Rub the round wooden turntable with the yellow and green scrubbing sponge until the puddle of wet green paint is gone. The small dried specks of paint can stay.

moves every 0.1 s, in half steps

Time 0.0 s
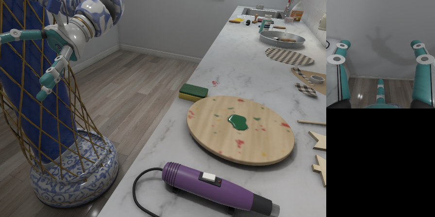C535 R432544342454536419419519555142t500418647i571541647m429541647e427529453

R499498502t500501500i499500500m501500500
R511502512501492504500t500512500i490494500m510494500
R531506527504480509500
R560514549510462516500t500511499i491495499m509495499
R582520566514448523500t500507499i491495499m509495499
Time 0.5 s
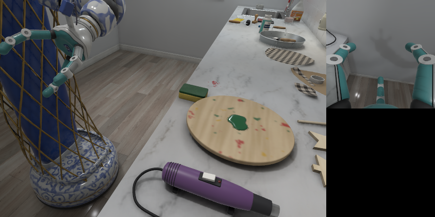C535 R438546346462537415412513545122t500431647i560534647m440534647e425528457

R598526581517436529500t500506500i491495500m509495500
R608530587518430531500t500505500i496497500m504497500
R612530588520426530500t500506500i496498500m504498500e459472574
R617528589520426530500t500499500i495497500m505497500e462476561
R617528589520424530500t500509501i480489499m520489499e462488545
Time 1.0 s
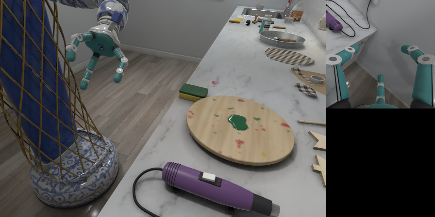C535 R461552362494544410401490501104t500437647i550529647m450529647e419523472

R619530588518424533500t500502500i499499500m501500500e469488534
R619530588518424533500t500509500i493496500m507496500e479490524
R619528588518424531500t500499499i509505500m491505500e489492513
R619530588520424530500e503486505
R619528588520424530500e516488496
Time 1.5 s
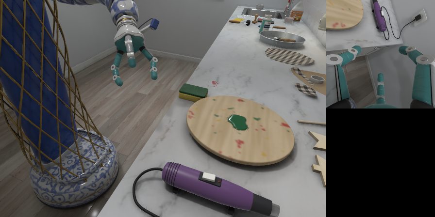C535 R482558377523556421414474456096t500443646i548528647m452528647e415521477

R620526586520424532500e532484488
R622526585520424532500e541496473
R624526585522424532500e555490466
R624526585522424532500
R619526582522426530500
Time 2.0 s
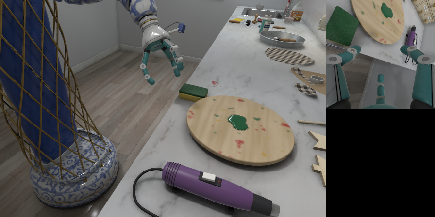C535 R508565396543574449457467416101t500441646i551529647m449529647e423519472

R614524579521428528500
R604520571518436524500
R590520562518442522500e578470450
R572514550515454519500
R557510539512462516500
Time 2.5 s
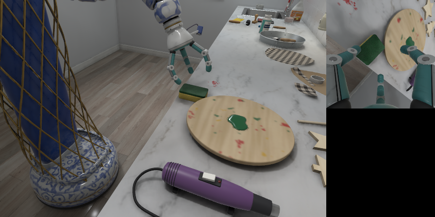C535 R527570409545586475498473404101t500441646i551529647m449529647e439515464

R538506528509474510500
R521504518508484506500
R511502510
R505500505502496501500
hold
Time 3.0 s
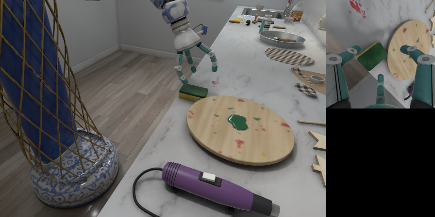C535 R531571412543588482507476403101t500441646i551529647m449529647e444513460

hold
hold
hold
hold
R497496503
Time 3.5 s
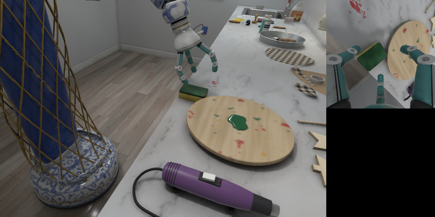C535 R531571412543588482508476403101t500441646i551529647m449529647e444513460

hold
R497496505
hold
hold
hold
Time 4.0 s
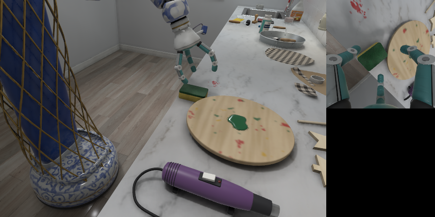C535 R531571412543588482508476403101t500441646i551529647m449529647e444512460

R500502500
R501524498
R502548493
R501566489
R503572487
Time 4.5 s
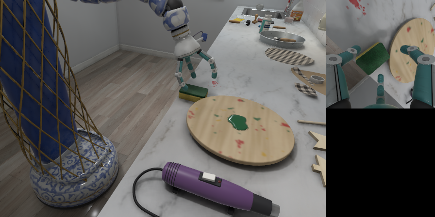C535 R532578410543588481507476403101t500441646i551529647m449529647e444515458

R501566489
R500554494
R499534496501498498500
hold
hold
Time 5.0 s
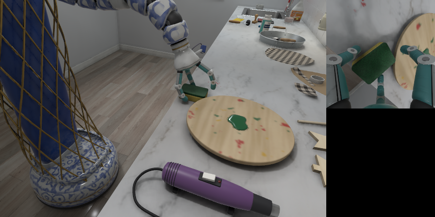C535 R532586409544588482508476403101t500441646i551529647m449529647e443520454

hold
hold
hold
Rt500515500i492495500m508495500
Rt500524500i485491500m516491500
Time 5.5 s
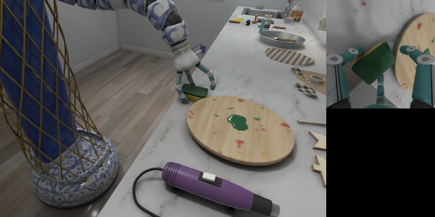C535 R532587409544588482508477403091t500449646i547527647m453527647e443520454

Rt500522500i485492501m516491500
Ri487493501m514492500
Ri488493500m510494500
Ri487493500
Ri490494499
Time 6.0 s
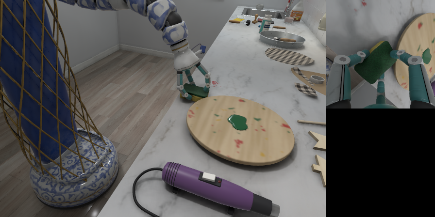C535 R532587409544588482508477403056t500463647i527516647m467521647e443520454

hold
hold
hold
hold
hold
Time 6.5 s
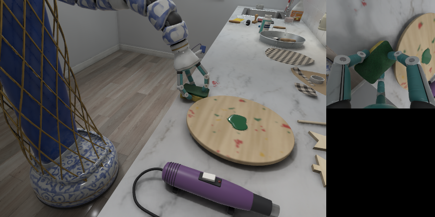C535 R532587409544588482508477403053t500463647i523513647m467521647e443520454

hold
R497472505
R496444507
R502414500
R512402481m503496499e522456499
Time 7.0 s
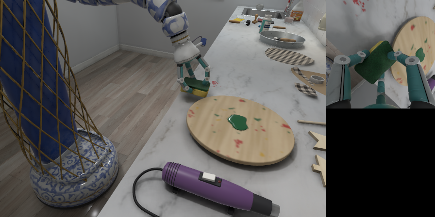C535 R532578409544588483508477403052t500463647i523513647m468521647e443517456

R532422447498500499500
R552452411498498499500
R568476384497498497500
R574488375499496494500
R573494371499496494500
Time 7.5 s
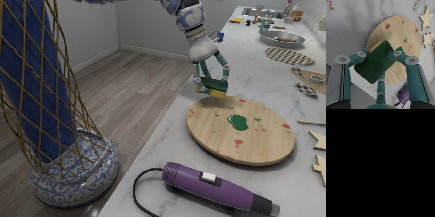C535 R543571391545587482509475404052t500463647i523513646m468521647e453513442

R571494371498496492500
R566498376499496494500
R559502390499496494500
R546516410
R532536437
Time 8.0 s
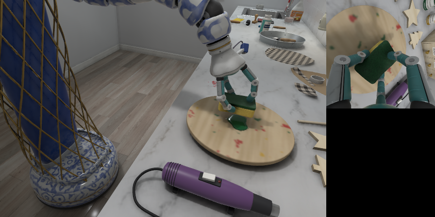C535 R556572369548586481510473404052t500463647i523513646m468521647e462510415

R516544465
R506542484
R501530498e494502475
R500516500e494496483
Re499492486
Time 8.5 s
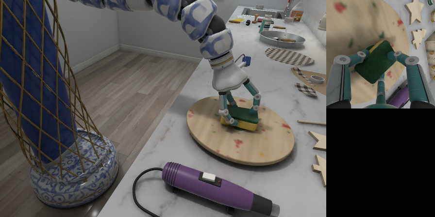C535 R557579366548585481510473404052t500463647i523513646m468521647e462511407

hold
R499500502
hold
hold
hold
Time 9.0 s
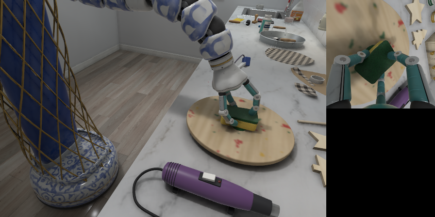C535 R557579366549585482510474404052t500463647i523513646m468521647e462510406

R500498502501498498500
hold
R501498506
R502498510
R501498506
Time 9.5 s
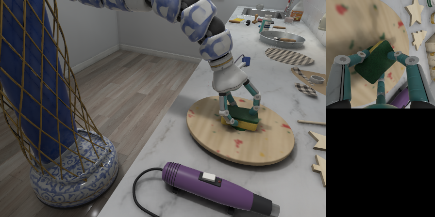C535 R558579366550585483511474404052t500463647i523513646m468521647e462511406

R498498500
R496498493
R494500491
R497500497
R500500506
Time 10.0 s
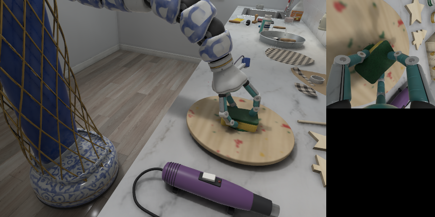C535 R557580365550585483511474404052t500463647i523513646m468520647e462511405

R503498514
R504500517
R500500510
R498500499
R493500487
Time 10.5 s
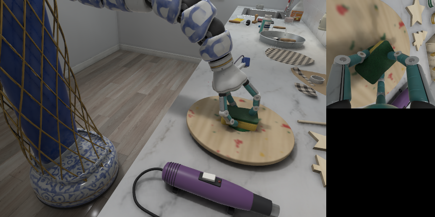C535 R558580367550585483511474404052t500463647i523513646m468521647e462511406

R491500482
R494500491
R500498506
R505498521
R509498527
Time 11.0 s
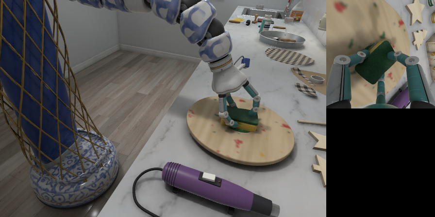C535 R557580366550585483511474404052t500463647i523513646m468520647e462511405

R504498516
R497498497
R492498483
R491496480
R489486482
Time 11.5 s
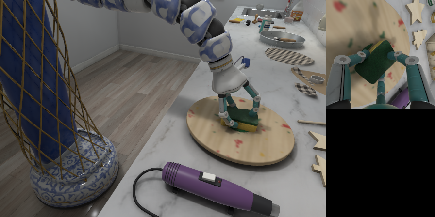C535 R557580365550585483511474404052t500463647i523513646m468520647e462510404

R490476484
R481474474
R472480462e487492483
R472498462e484496475
R477514473
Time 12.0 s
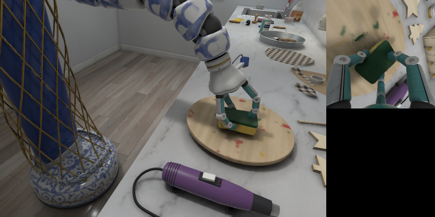C535 R553577358550585483511474404052t500463647i523513646m468520647e460509403

R486520487
R492518494
R491510490
R490504486
R495500495
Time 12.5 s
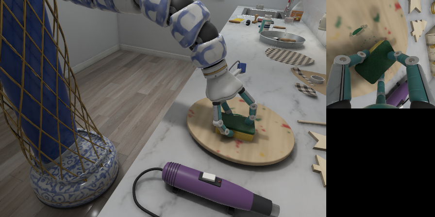C535 R551580356550585483511474404052t500463647i523513646m468520647e458510400

R502500508
R509500520
R513498526
R506498515
R496498499
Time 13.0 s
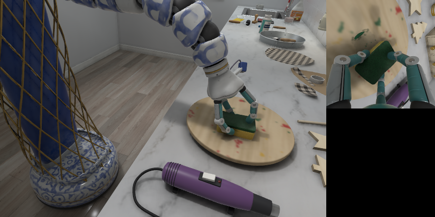C535 R553580358550585483511474404052t500463647i523513646m468520647e459510401

R488500484
R485498481
R492498492
R501498506
R509498520
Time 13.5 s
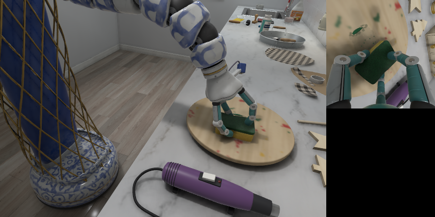C535 R552580356550585483511474404052t500463647i523513646m468520647e458510400

R512498524
R505498513
R498500499
R492500494
hold
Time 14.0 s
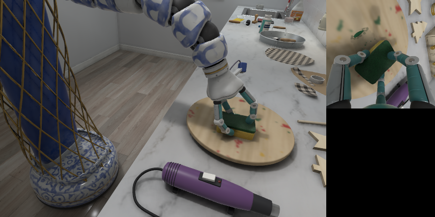C535 R552580357550585483511474404052t500463647i523513646m468520647e459510400

hold
R498498500
hold
hold
R496486507
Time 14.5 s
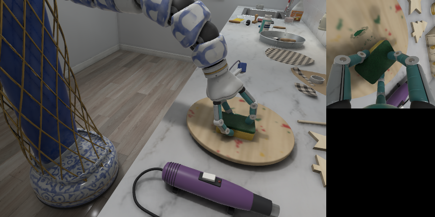C535 R552580357550585483511474404052t500463647i523513646m468520647e458510400

R494476516498500500500
R486472545
R482478568
R480496571
R484512560
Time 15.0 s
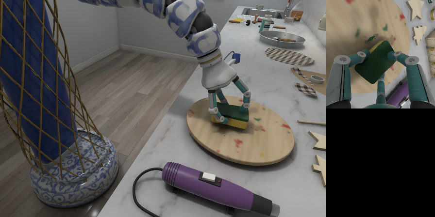C535 R549577366550585483511474404052t500463647i523513646m468520647e458510411

R487520532
R492518518
R489512513
R484506512
R492502508
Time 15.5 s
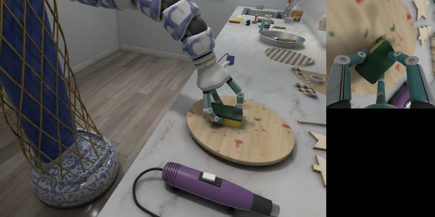C535 R547580369550585482511474404052t500463647i523513646m468520647e456512417

R506500500
R519498495
R523498492
R510498498
R492498502
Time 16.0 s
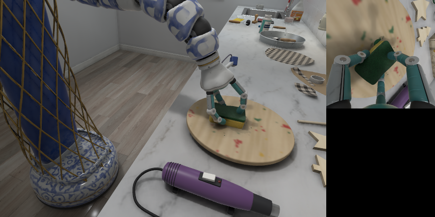C535 R550580369549585482511474404051t500464647i523513646m468520647e457511414

R480498509
R476498510
R487498507
R505500503
R520500497
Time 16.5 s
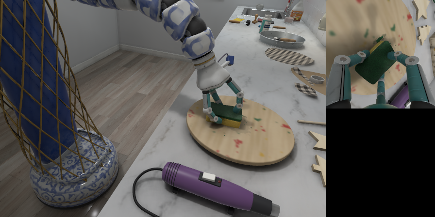C535 R548580369549585482511474404051t500464647i523513646m468520647e456512417

R523500494
R510498498
R494494501
R494486508
R503474514
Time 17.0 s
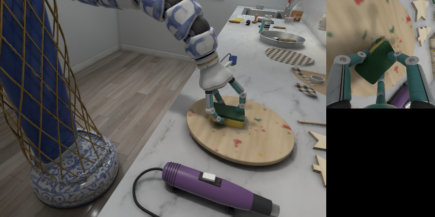C535 R549580369549585482511474404051t500463647i523513646m468520647e457511415

R532472529
R556478542
R558496543e531490482
R545512532e528504481
R524522523e513510486
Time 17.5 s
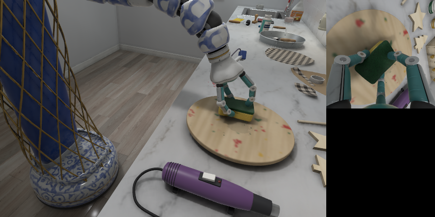C535 R558578375549585482511473404051t500463647i523513646m468520647e461509413

R512516514e506508490
R504512516
R501506520
R499502513
R497500497
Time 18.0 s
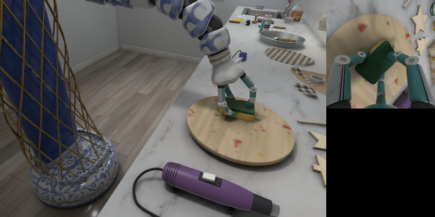C535 R559580377549585482511474404051t500463647i523513646m468520647e462510413

R496500483
R494500477
R495500489
R500500508
R502498524
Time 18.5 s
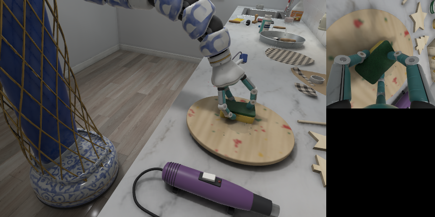C535 R559580375549585482511474404051t500464647i523513646m468520647e462509411

R503498530
R500498516
R497500497
R495500481
R494498477
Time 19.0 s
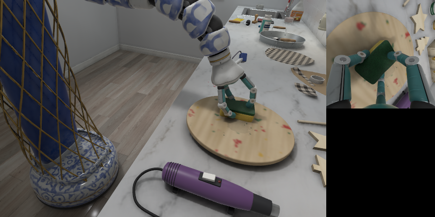C535 R559580376549585482511474404051t500463647i523513646m468520647e462509412

R498498490
R500498506
R501498514
hold
hold
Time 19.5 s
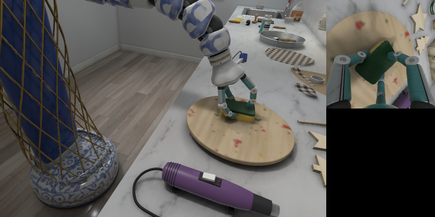C535 R559580376549585482511474404051t500463647i523513646m468520647e462509412

hold
hold
hold
hold
R496474507
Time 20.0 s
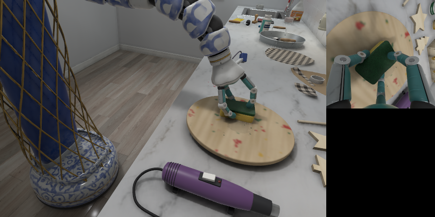C535 R559580376549585482511474404051t500463647i523513646m468520647e462509412

R491450515
R478434534500502500500
R463436557500502502500
R449452577501504504500
R437474588
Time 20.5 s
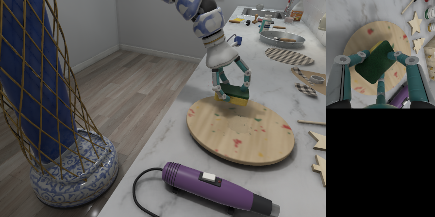C535 R553570385549586483511475404051t500463647i523513646m468520647e460505425

R437488586500504506500
R440494581499506504500
R449496568499504504500
R459498558499504504500
R473496540
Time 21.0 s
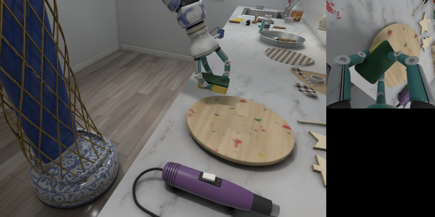C535 R543569399547587483509476403052t500463647i523513646m468520647e454504445

Re493526522
hold
hold
R501496504
hold
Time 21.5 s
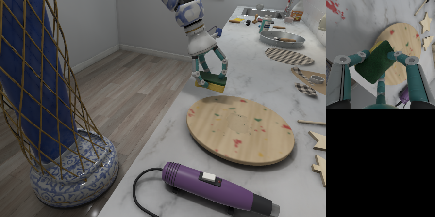C535 R542569400546587482509475403052t500463647i523513646m468520647e453507448

R499498502
R495498505
R485500522500502500500
R470502545500502502500e476508545
R458512562503502503500e464526554
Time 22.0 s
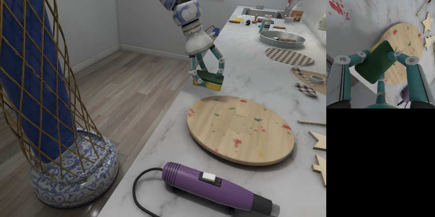C535 R539570404545587482508476403052t500463647i523513646m468520647e451507451

R454524571e458536556
R463544557500502502500
R476560537
R486568520
R494566508
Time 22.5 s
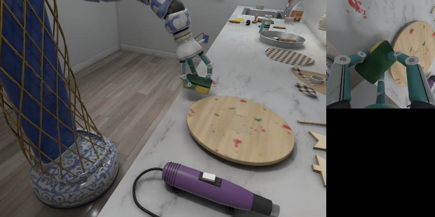C535 R534580412544588482508476403051t500463647i523513646m468520647e445514458

R497554503
R497544503
R495530505
hold
R499504502
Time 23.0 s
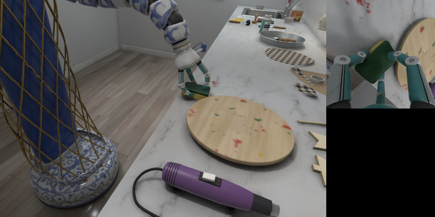C535 R533587413544588482508477403051t500463647i523513646m468520647e444519456

hold
hold
hold
Rt500481500i513507501m484508500
Rt500479500i516509502
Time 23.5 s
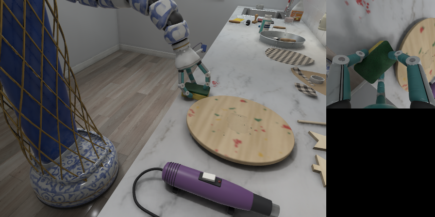C535 R533587413544588482508477403066t500455647i528516647m462523648e444519456

Ri516509502m484507500
Ri515509500m492504499
Ri513508498
Ri511506498
hold
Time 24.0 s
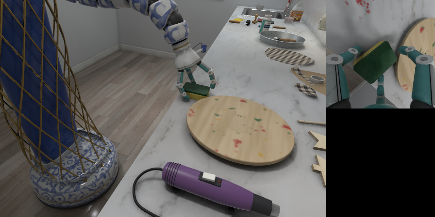C535 R533587413544588482508477403098t500443647i548528647m450529647e444519456

hold
Ri501501500
hold
hold
hold
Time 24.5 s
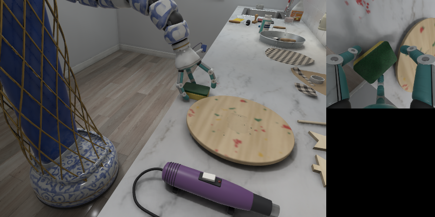C535 R534587413544588482508477403100t500443647i550529647m450529647e444519456

R493474504t500494500i505503500m495503500
R487448505t500481500i515509500m485509500
R480416511t500475499i520511500m480511500
R475396515500500502500t500482500i516509500
R470384514t500492499e496440542
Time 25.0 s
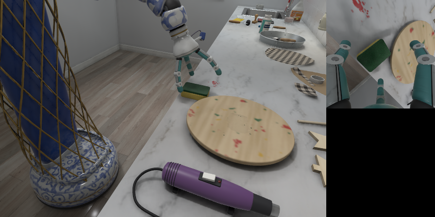C535 R531574414545588483508477403142t500418647i570541647m430540647e443513461

R471380515t500499500i502501500m498501500e497442540
R470388514e499462529
R475398516e500472525
R479412514
R484422512
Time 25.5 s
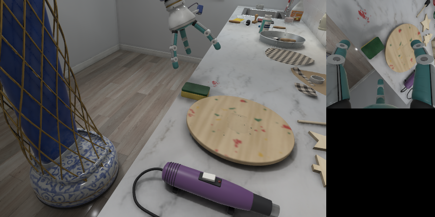C535 R526554416544588483508477403142t500418647i571541647m429541647e442505467

R490448509
R493470506
hold
hold
hold
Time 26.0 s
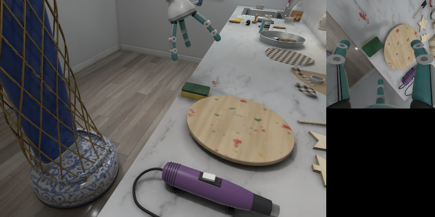C535 R525549416544588483508477403142t500418647i571541647m429541647e443502468

R499498502
hold
hold
hold
hold
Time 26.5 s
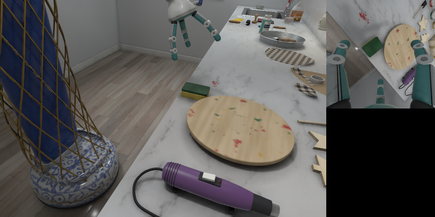C535 R525549416544588482508477403142t500418647i571541647m429541647e443502468

hold
hold
hold
hold
hold
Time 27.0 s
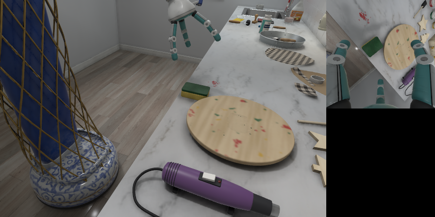C535 R525549416544588482508477403142t500418647i571541647m429541647e443502468

hold
hold
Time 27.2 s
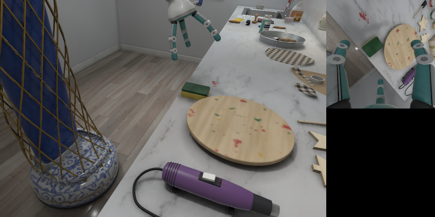C535 R525549416544588482508477403142t500418647i571541647m429541647e443502468

hold
hold
hold
hold
hold
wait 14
done
